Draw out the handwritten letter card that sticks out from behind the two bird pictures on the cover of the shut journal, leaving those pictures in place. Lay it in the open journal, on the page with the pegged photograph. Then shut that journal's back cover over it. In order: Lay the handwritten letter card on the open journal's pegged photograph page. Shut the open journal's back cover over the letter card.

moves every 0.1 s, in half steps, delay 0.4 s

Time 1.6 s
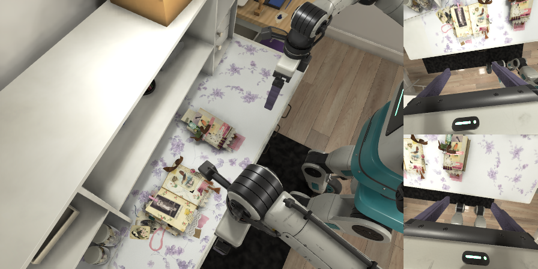C563 R563673375500600500551500586128e619616424 L521663275500600500551500586128e580598228

hold
Le497508497
Le492522492
Le487530489
R504500507 L497510505503500503460
R516500525 L491528516507500511460e496534482
R529500547 L484548530510500518460e497548476
R539500565 L477566542516500525500
R545500574 L472574549519500531469
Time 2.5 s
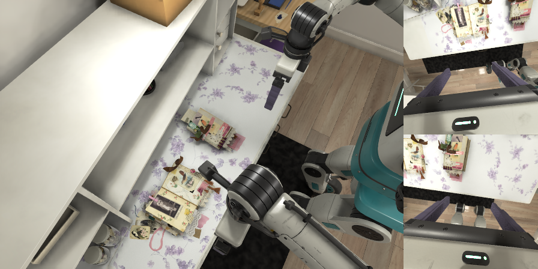C563 R563673375500600500551500586128e619616424 L521663276500600500551500586128e578602227

R548500575 L473576553519500531500e502578471
R542500567 L471574556519500531500e500570482
R532500550 L473574561519500531500e497564488
R519500531 L473570570519500531500e489576496
R507500513 L475562579517500529500e476620512
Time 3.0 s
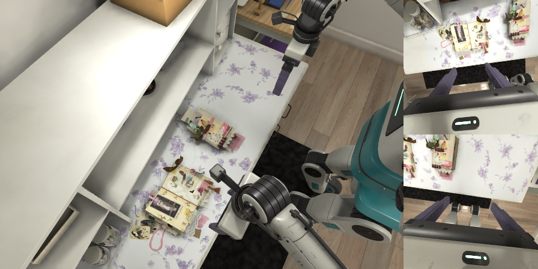C563 R573673393500600500551500586128e631617440 L515682287476596514551500586088e578621218

L475550588514500526500e471658533
R500500500 L476536594513500520500e468656558
L479526599510500516500
L482516602507500513500
L484510604507500511500
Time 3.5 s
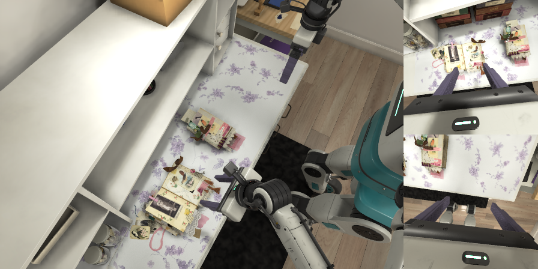C563 R578673400500600500551500586128e637618445 L508699307452583529551500586076e573650220

L486506603506500509500
L488506603504500509500
L489506605504500509500
L486506603506500507500
L484510602506500507500
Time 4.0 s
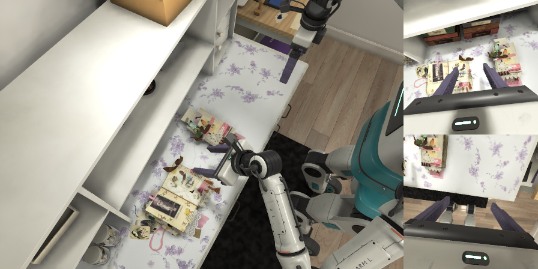C563 R578673400500600500551500586128e637618445 L503704335443575534551500586076e564678244

L483518600506500507500
L481528599503500505500
L477538591503500503500
L474548584503500503500
L475548571
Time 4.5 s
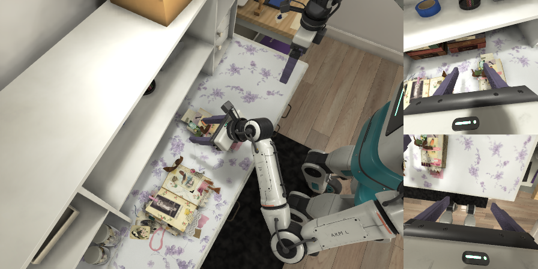C563 R578673400500600500551500586128e637618445 L499706363438569537551500586076e559686271

L479542552
L486530530
L494516510
hold
hold
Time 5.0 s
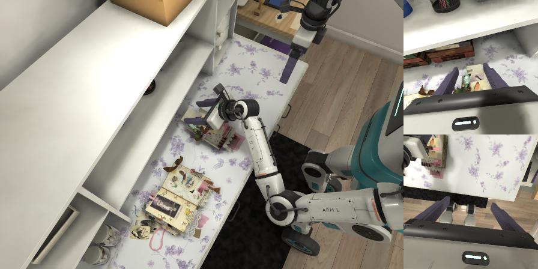C563 R578673400500600500551500586128e637618445 L492717385436567538551501586076e560688290

hold
hold
hold
L498502498
hold
hold
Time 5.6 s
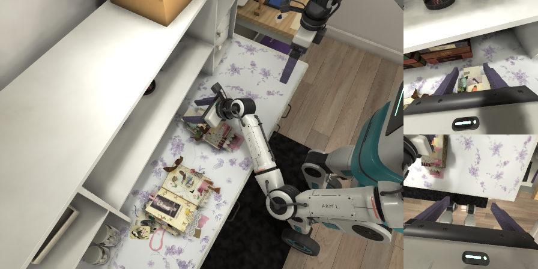C563 R578673400500600500551500586128e637618445 L492719386436567538551500586076e561688292

hold
L489512507
L478526513e497492513
L475534516
L477534515
L484532512
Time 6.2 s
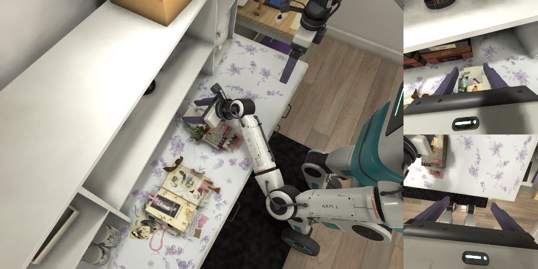C563 R578673400500600500551500586128e637618445 L490720386436567538551500586076e561688292

L491528506
L497516503
hold
L500500500
L500500500500500500484
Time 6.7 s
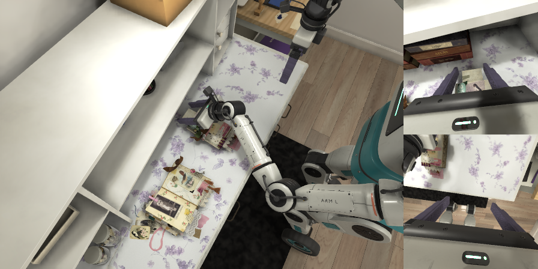C563 R578673400500600500551500586128e637618445 L485729390436567538551500586076e561687297

hold
hold
hold
hold
hold
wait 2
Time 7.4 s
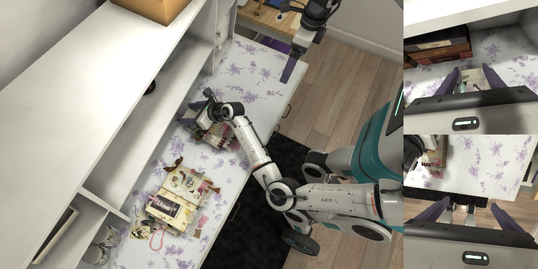C563 R578673400500600500551500586128e637618445 L485730390436567538551500586062e561687297

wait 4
L494498526
L489496552500496500500
L494496567500492500500
L501496569500490500500
L517496568500488500500
L531496565500488502500
L539490557500490502500
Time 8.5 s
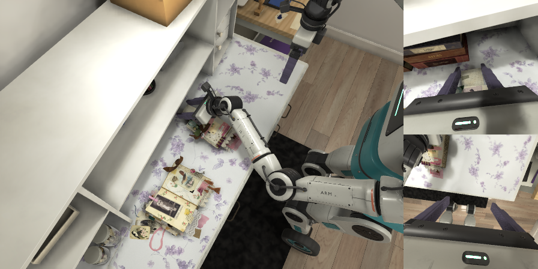C563 R578673400500600500551500586128e637618445 L483730397436567537549500587062e562685304

L538476543500492500500
L531452509500496500500
L519436473498502500500
R500500498 L497454433497504503500e464530422
L481480408497502505500e463534406
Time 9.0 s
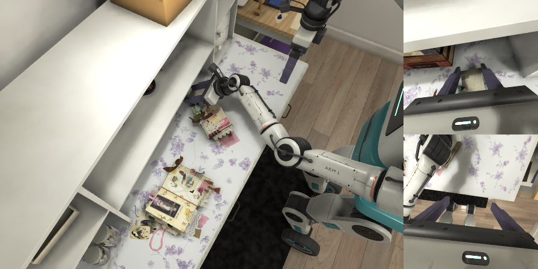C563 R578673400500600500551500586128e637618445 L491727415432567530540500592062e570676327

L472500394495502503500
L477502415497502503500
L488502458
hold
hold
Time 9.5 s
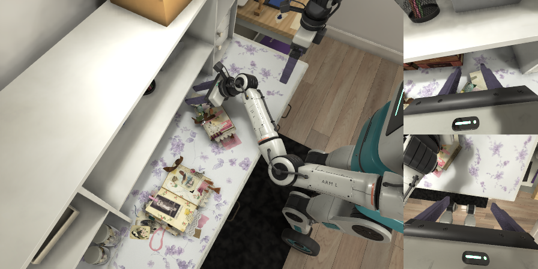C563 R578673400500600500551500586128e637618445 L490717398431566529542503591060e562684308

L507504523502494498516
L515510548503488497500
L522516569503484497500
L519524574503482495500
L508532554
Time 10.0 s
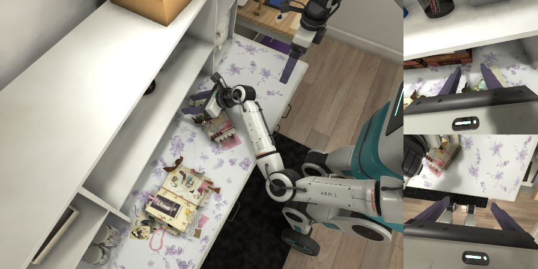C563 R578673400500600500551500586128e637618445 L489718394430566529541503591060e562685305

L493542524502496500500
L487542505
L493532504
L498516500
L500506500
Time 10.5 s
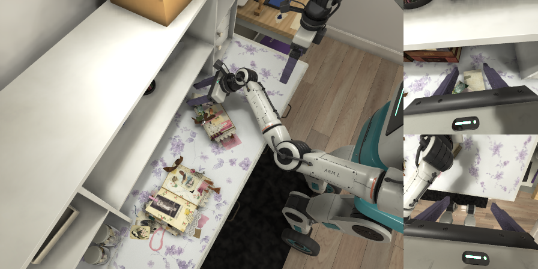C563 R578673400500600500551500586128e637618445 L492725408429567522530500595076e569679325

hold
L500500500500500500484
hold
hold
hold
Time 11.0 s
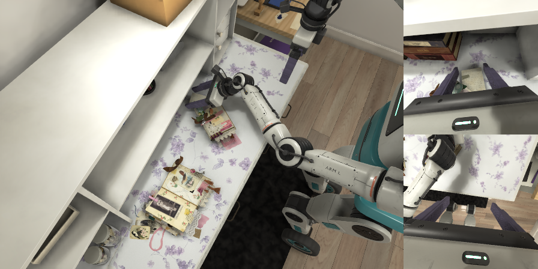C563 R578673400500600500551500586128e637618445 L491730409429567522530500595076e570678326

hold
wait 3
L500502500503500493500
L500502500507500486500
L498502500508500482500
L498500500507500484500
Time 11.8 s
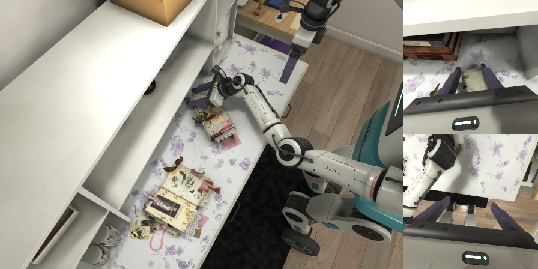C563 R578673400500600500551500586128e637618445 L491730409429567522530500595062e570678326

L497498507504502491500
L497498513502504498500
L497498521500508500500
L497500521500508500500
hold
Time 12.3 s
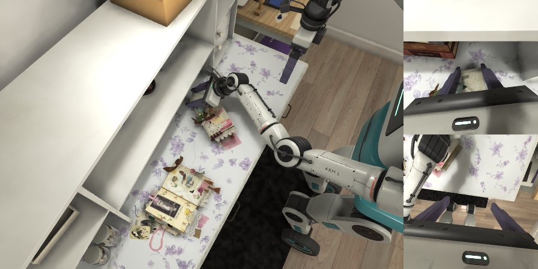C563 R578673400500600500551500586128e637618445 L490730409438574527530491595062e568676326

L499500504
hold
hold
L502498510500506502500
L504498520499514504500
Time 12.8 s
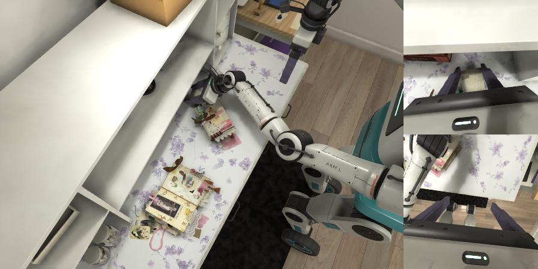C563 R578673400500600500551500586128e637618445 L490730413439574530534491594062e569673329

L508498525499516504500
L508496525499516504500
L506496525499516504500
L506496525499516504500
L510498528499518504500
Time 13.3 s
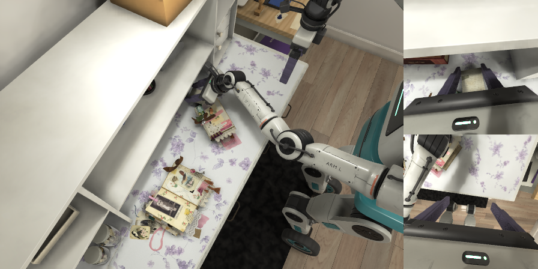C563 R578673400500600500551500586128e637618445 L490729417440573534542492591062e569672330

L512500528499520504500
L514498528501520504500
L514498528500520502500
L514498528500520502500
L515498529501520504500
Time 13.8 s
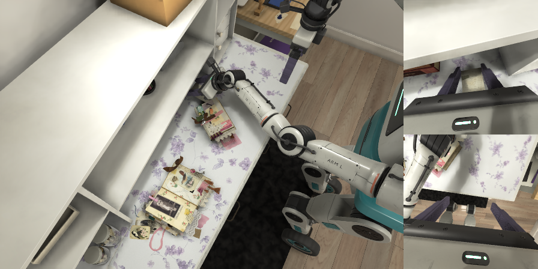C563 R578673400500600500551500586128e637618445 L493729424443571543557496582062e570671332

L514500526500518502500
L511500522500514502500
L507498513500508502500
hold
hold
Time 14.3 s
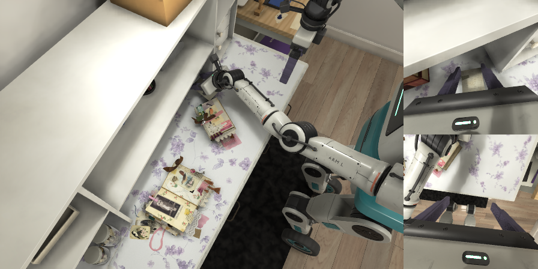C563 R578673400500600500551500586128e637618445 L496728431450569552570497572062e571669334

hold
L507486496498498502500
L517470492499496504500
L519464483501492506500e482544455
L511462459499486504500
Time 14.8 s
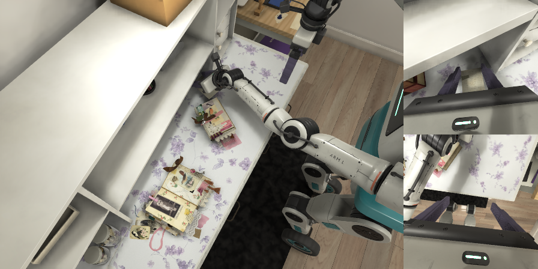C563 R578673400500600500551500586128e637618445 L497728433452568555573497568062e572667335

L505462431499482504500
L488474410499484504500
L473492399497490503500
L464500395497492503500
L464500393497492505500
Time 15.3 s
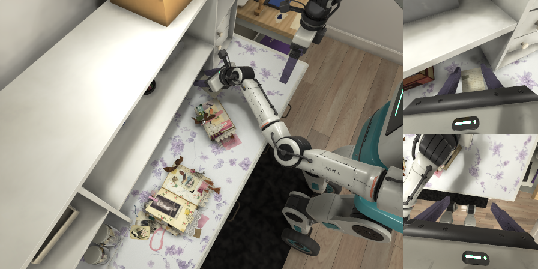C563 R578673400500600500551500586128e637618445 L501719424444567549566501575062e567679321

L466500393495492505500
L466500395495492505500e486512417
L467500397497492505500
L464500395497492505500
L466500395497492503500
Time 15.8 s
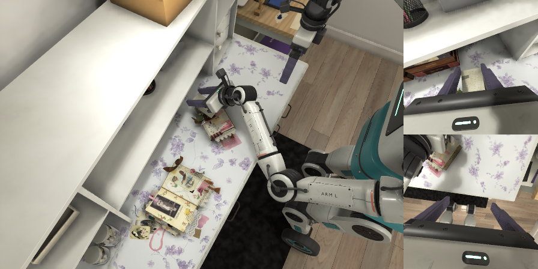C563 R578673400500600500551500586128e637618445 L493717396437565542559506580062e563688299

L467500397497492503500
L467500397497492505500
L466500395497492505500
L466500395495492505500e503484421
L467500397495494505500
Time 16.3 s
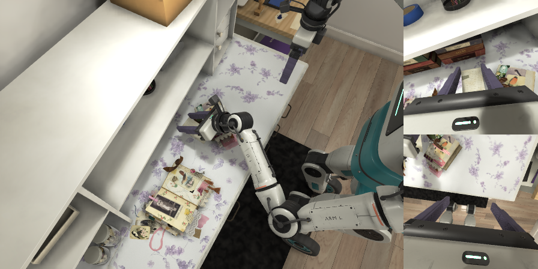C563 R578673400500600500551500586128e637618445 L485717370432564536554510584062e561690281

L469504396497494503500
L469504396498494502500
L469508396
L469512398
L469514398
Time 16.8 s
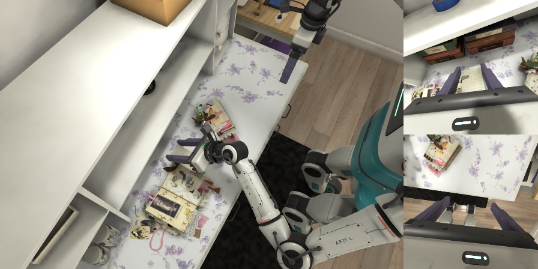C563 R578673400500600500551500586128e637618445 L476717338427562529547515587062e564686255

L470514404
L477512423498498500500
L483508444e506472472
L491504471500500500500
L498502490
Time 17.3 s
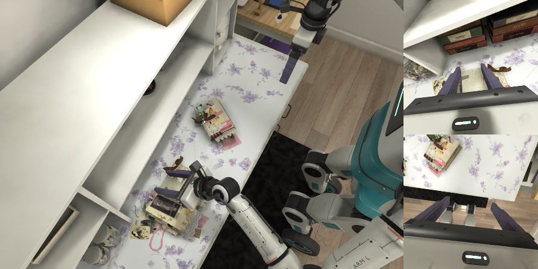C563 R578673400500600500551500586128e637618445 L468720311426562528546516587062e569677237

hold
hold
L498514498
L497530495
L499538494
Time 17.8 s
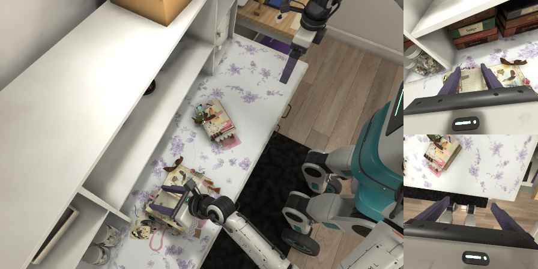C563 R578673400500600500551500586128e637618445 L466722303426562527546516587062e570673233

L499532494500500500508
L500518498
hold
L500502500
hold
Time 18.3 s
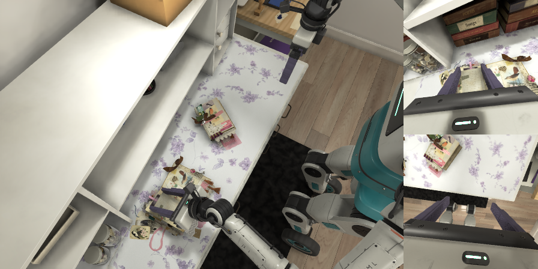C563 R578673400500600500551500586128e637618445 L465728302426561527546516587062e570675234

hold
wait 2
L506476509500500500460
L517458521500500502460
L542468540501500504460
L565492559503500503500
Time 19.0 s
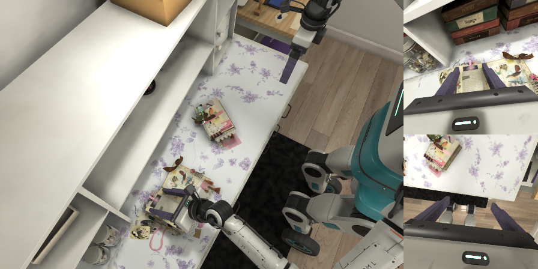C563 R578673400500600500551500586128e637618445 L465729302426562527546516587070e571676234

L573502572503500503472
L574502574503500503500
L573508572503502503500
L567514569503502503500
L550518557
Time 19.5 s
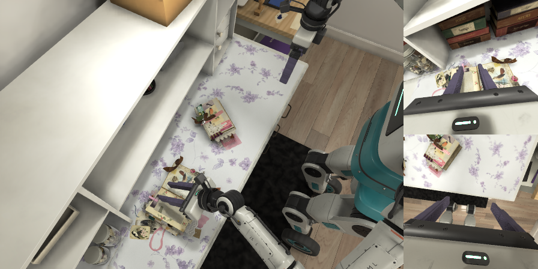C563 R578673400500600500551500586128e637618445 L476724312425559528545516588030e573680235

L532522540e508528527
L515514521e501512514
Le499502504
hold
hold
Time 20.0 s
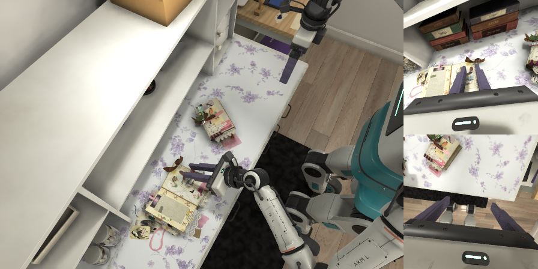C563 R578673400500600500551500586128e637618445 L492727330423557529545516588028e577691243

hold
hold
L498514500
L498526500
L500530500
L502526500
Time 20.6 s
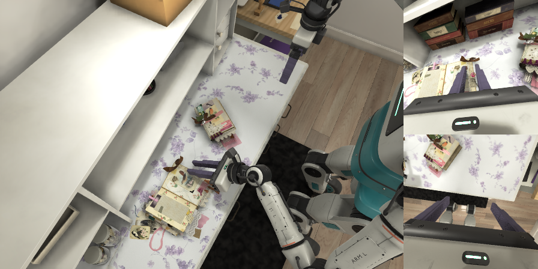C563 R578673400500600500551500586128e637618445 L493728331423557530546516588028e577691244

L502516502
hold
hold
L500502500500500500484
hold
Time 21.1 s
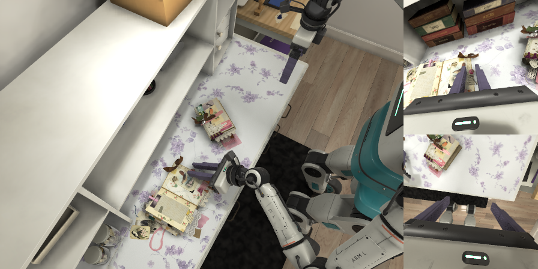C563 R578673400500600500551500586128e637618445 L493734332423557530546516588027e579693245

hold
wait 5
L498490500507500496500
L498480498517500492500
L497470497526500486500
L497464495529500485500
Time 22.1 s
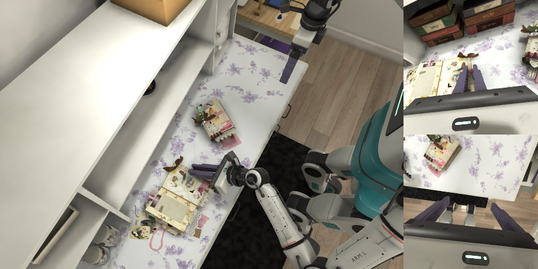C563 R578673400500600500551500586128e637618445 L493734332423557530545516588016e579694245

L496462493533500484500
L496466491533500482500
L493468489533500482500
L491468488533500482500
L490468484533500482500e494448462
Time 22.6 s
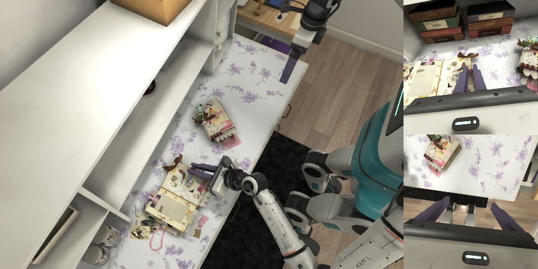C563 R578673400500600500551500586128e637618445 L493728331429557540546496589016e579689239

L490468482533500482500e492444465
L491472479531500483500e491440469
L492474481531500485500e488436474
L493480485524498488500e484442483
L493488489515498493500e486456491
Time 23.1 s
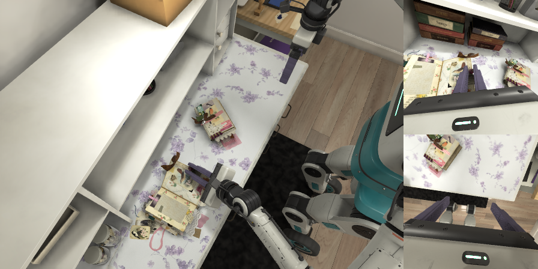C563 R578673400500600500551500586128e637618445 L491718327439552560542456580016e578674227

L496492493511500493500e487466497
L494492491509500494500e489470498
L491494488509498494500e497484497
L493494489509498494500e507506496
L493492487515500493500e522538497
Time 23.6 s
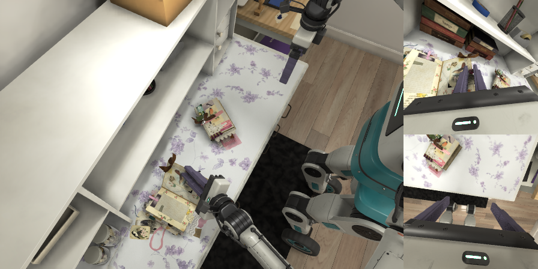C563 R578673400500600500551500586128e637618445 L489713323444543571535435568016e574660222

L492488483522502489500e533558499
L489484478528500488500
L486486474529498485500
L485486471533498484500
L483488469533500484500
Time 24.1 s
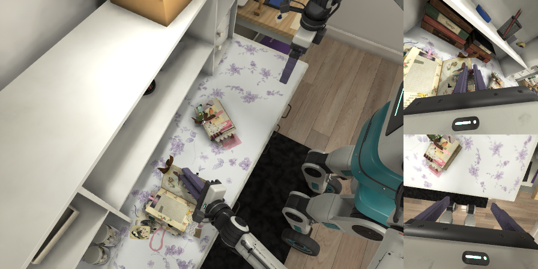C563 R578673400500600500551500586128e637618445 L487711320447539576530425559016e578665222

L483492469533500482500
L483494469533500482500
L483496469533498482500e504544538
L483498469533498482500e499544543
L483502469533500482500e494540546
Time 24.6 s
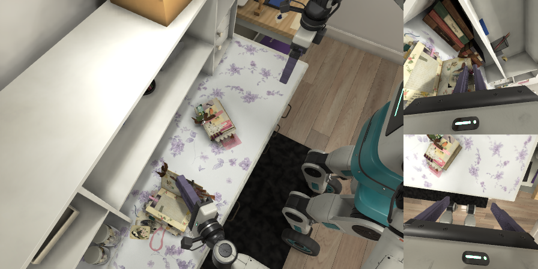C563 R578673400500600500551500586128e637618445 L483708313452521585518407533016e584681227

L483504469533500482500e488534548
L484506475529498485510e488526546
L491504486517498492505e492512526
L497502497503500497500e498504509
hold
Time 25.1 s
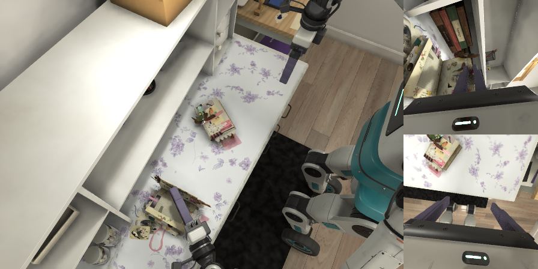C563 R578673400500600500551500586128e637618445 L479707305454503589503400505016e584691236

hold
hold
L500500498497498503500
L496500491485496507500
L492502483474494512503
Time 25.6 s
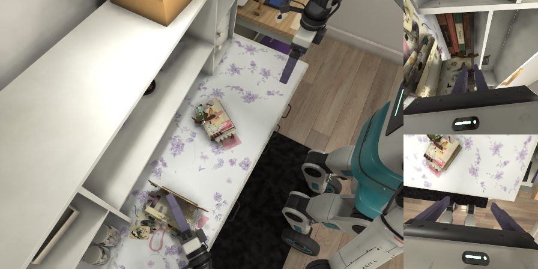C563 R578673400500600500551500586128e637618445 L477708301454494588496400491021e582694243

L488504476471494515500
L485510471471494517506
L483512469471494517500
L485514469471494517509
L486518472473494516500
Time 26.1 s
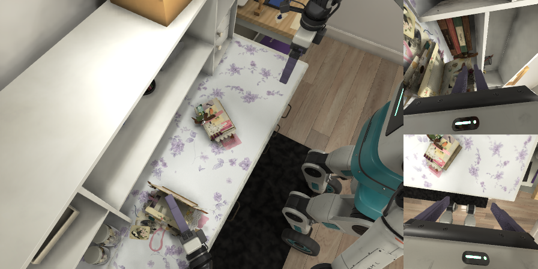C563 R578673400500600500551500586128e637618445 L476708299451503587502400504021e583692238

L486522474473494516500e505488485
L489526478471494519500
L492528481471494519500
L493530485473494518500
L493532485473494518500
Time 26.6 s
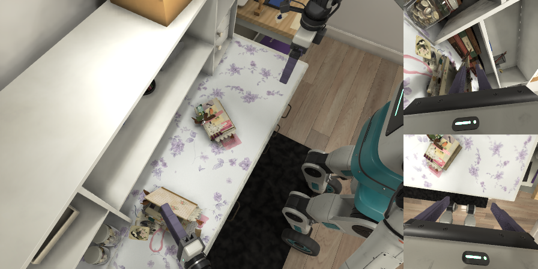C563 R578673400500600500551500586128e637618445 L473712291445516582515405529030e584689235

L495530489473494518500
L495528489473494518500
L493524489473496518500
L493520487475496516500
L496510493486498509500
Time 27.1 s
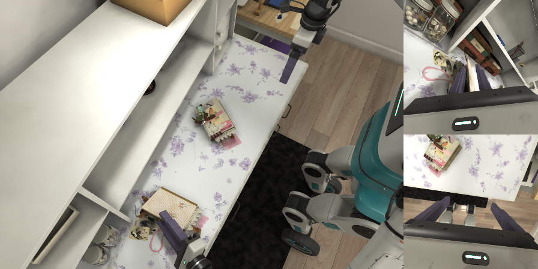C563 R578673400500600500551500586128e637618445 L470720286436528572529422556030e587689233

hold
hold
L498492484500500500500
L497478468498500502500
L508456463491500504500e513464458
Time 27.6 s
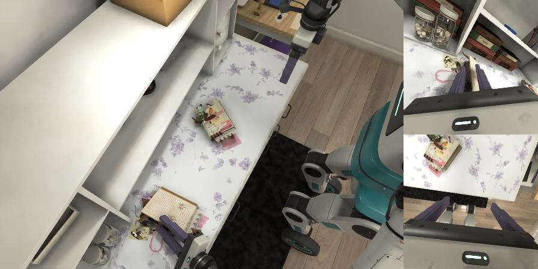C563 R578673400500600500551500586128e637618445 L469725284430532564536439570030e589690232

L522436470483500508500e525444437
L530424477482500510500e531436436
L528428479482500510500
L521444485485500507500
L514462491491500506500
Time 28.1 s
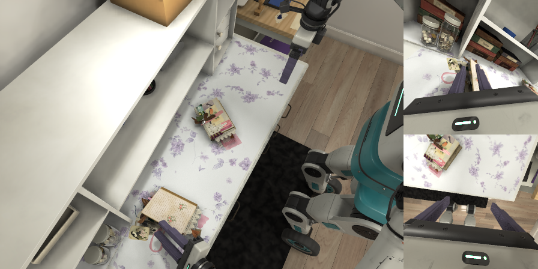C563 R578673400500600500551500586128e637618445 L470718277429534562538443573030e592683224

L507480494
hold
hold
hold
R481520506503500505460
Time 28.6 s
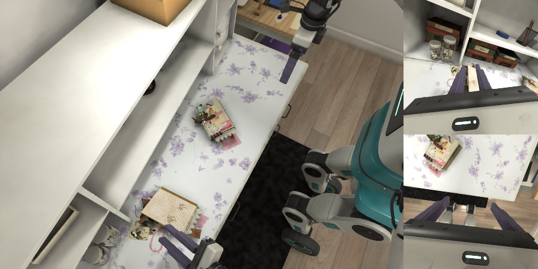C563 R578673400500600500551500586128e637618445 L476703273427536557541456580030e598672215

R459544511507498513460
R440566517510496518460
R429576520511496522500
R423580521514496526500
R423580523514496526460
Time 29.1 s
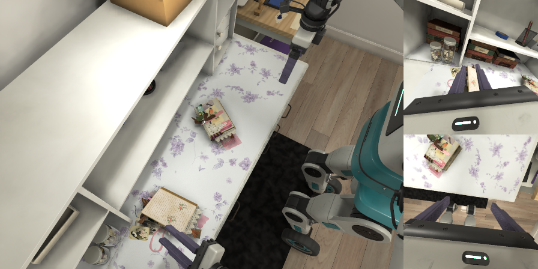C563 R575676401497600502551500586128e636620445 L476703273427536558541456580030e598672215

R423580523514498526460
R423580523514498526460
R423580521512496526460
R425578521512496526469
R434578515511496520500
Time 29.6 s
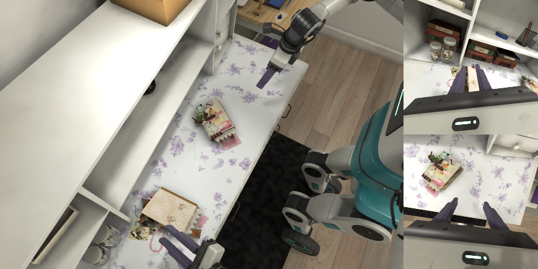C563 R556697406477597513548500588061e631630443 L476703273427536558541456580030e598672215

R444578508507498515500
R458576503504500509500
R469570499
R469554491
R466536487500498502500
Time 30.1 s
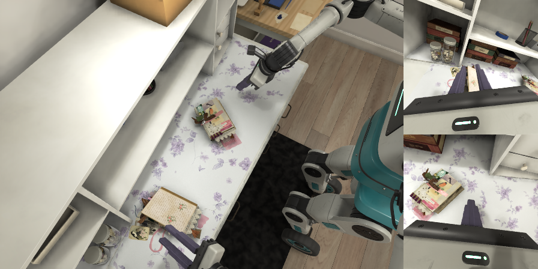C563 R538716411460589521546500589000e626640439 L476703273427536557541456580030e598672215

R464518484500496502500
R463504482500496502500
R465498479500494500500
R465500479500492500500
R465500479500492502500
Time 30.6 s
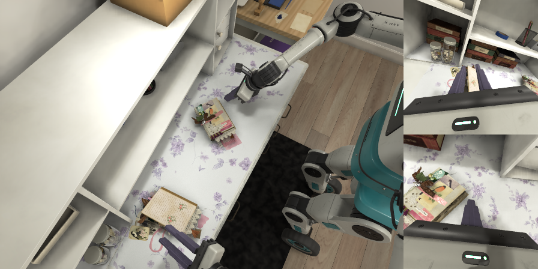C563 R527733409456587522545500589000e619651428 L476703273427536558541456580030e598672215

R467500479500492502500
R464500477500492500500
R464500477500492500500
R467500479500492500500
R471500482500494502500
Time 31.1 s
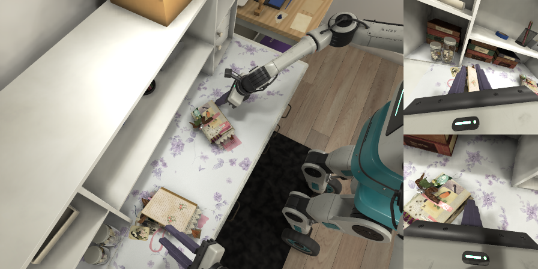C563 R519733404454587520540500592000e615653421 L476703273427536558541456580030e598672215

R481500490500496502500
hold
hold
hold
hold
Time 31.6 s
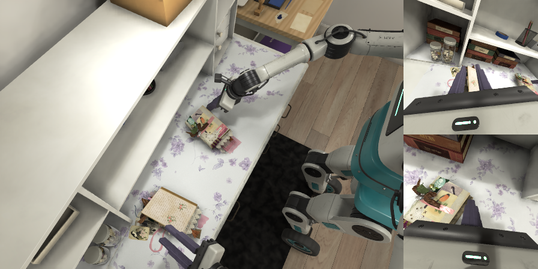C563 R510733398453587517533500594000e610655410 L476703273427536558541456580030e598672215

hold
hold
R498500500
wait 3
R517482511500500498500
R537462520500502498500
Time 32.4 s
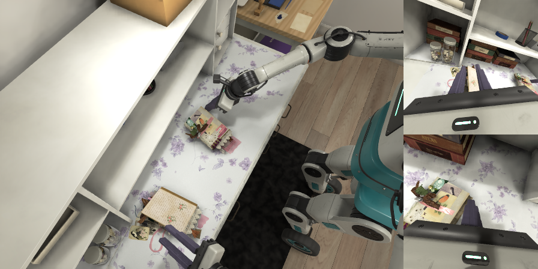C563 R509733398453587516533500595000e610655409 L476703273427536558541456580030e598672215

R556440520497504497500
R570430509496506493540
R577424503496508491540
R579424503496508493540
R581426504498508492540
R579432503499508494540
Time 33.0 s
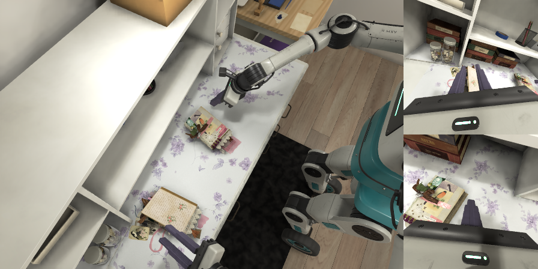C563 R517724401454587516534500594000e615646424 L476703273427536558541456580030e598672215

R562446503499506494529
R546462502499504494500
R523480501
R508492500
hold
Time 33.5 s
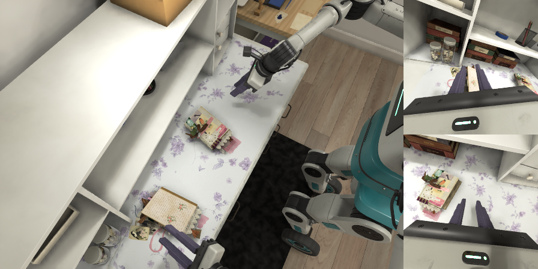C563 R536706402459590518540500591040e623635436 L476703273427536558541456580030e598672215

hold
hold
hold
hold
hold
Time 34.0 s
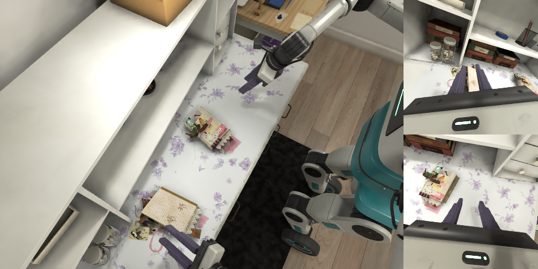C563 R543700403462591518542500591050e626631438 L476703273427536558541456580030e598672215

hold
hold
hold
hold
hold
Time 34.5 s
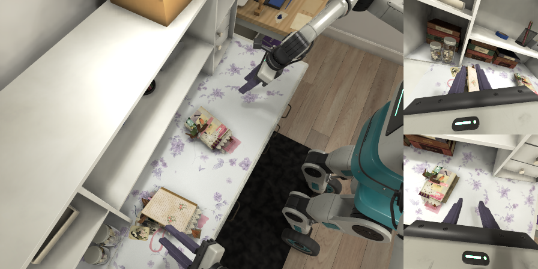C563 R543700403462591518542500591050e626632438 L476703273427536558541456580030e598672215

hold
hold
hold
hold
hold
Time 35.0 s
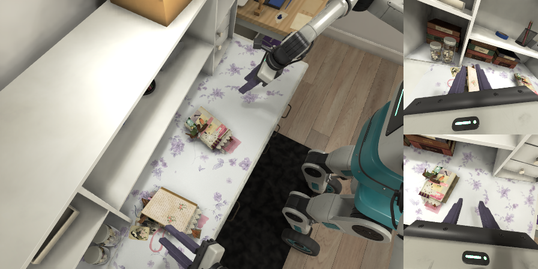C563 R543700403462591518542500591050e626632438 L476703273427536558541456580030e598672215

done
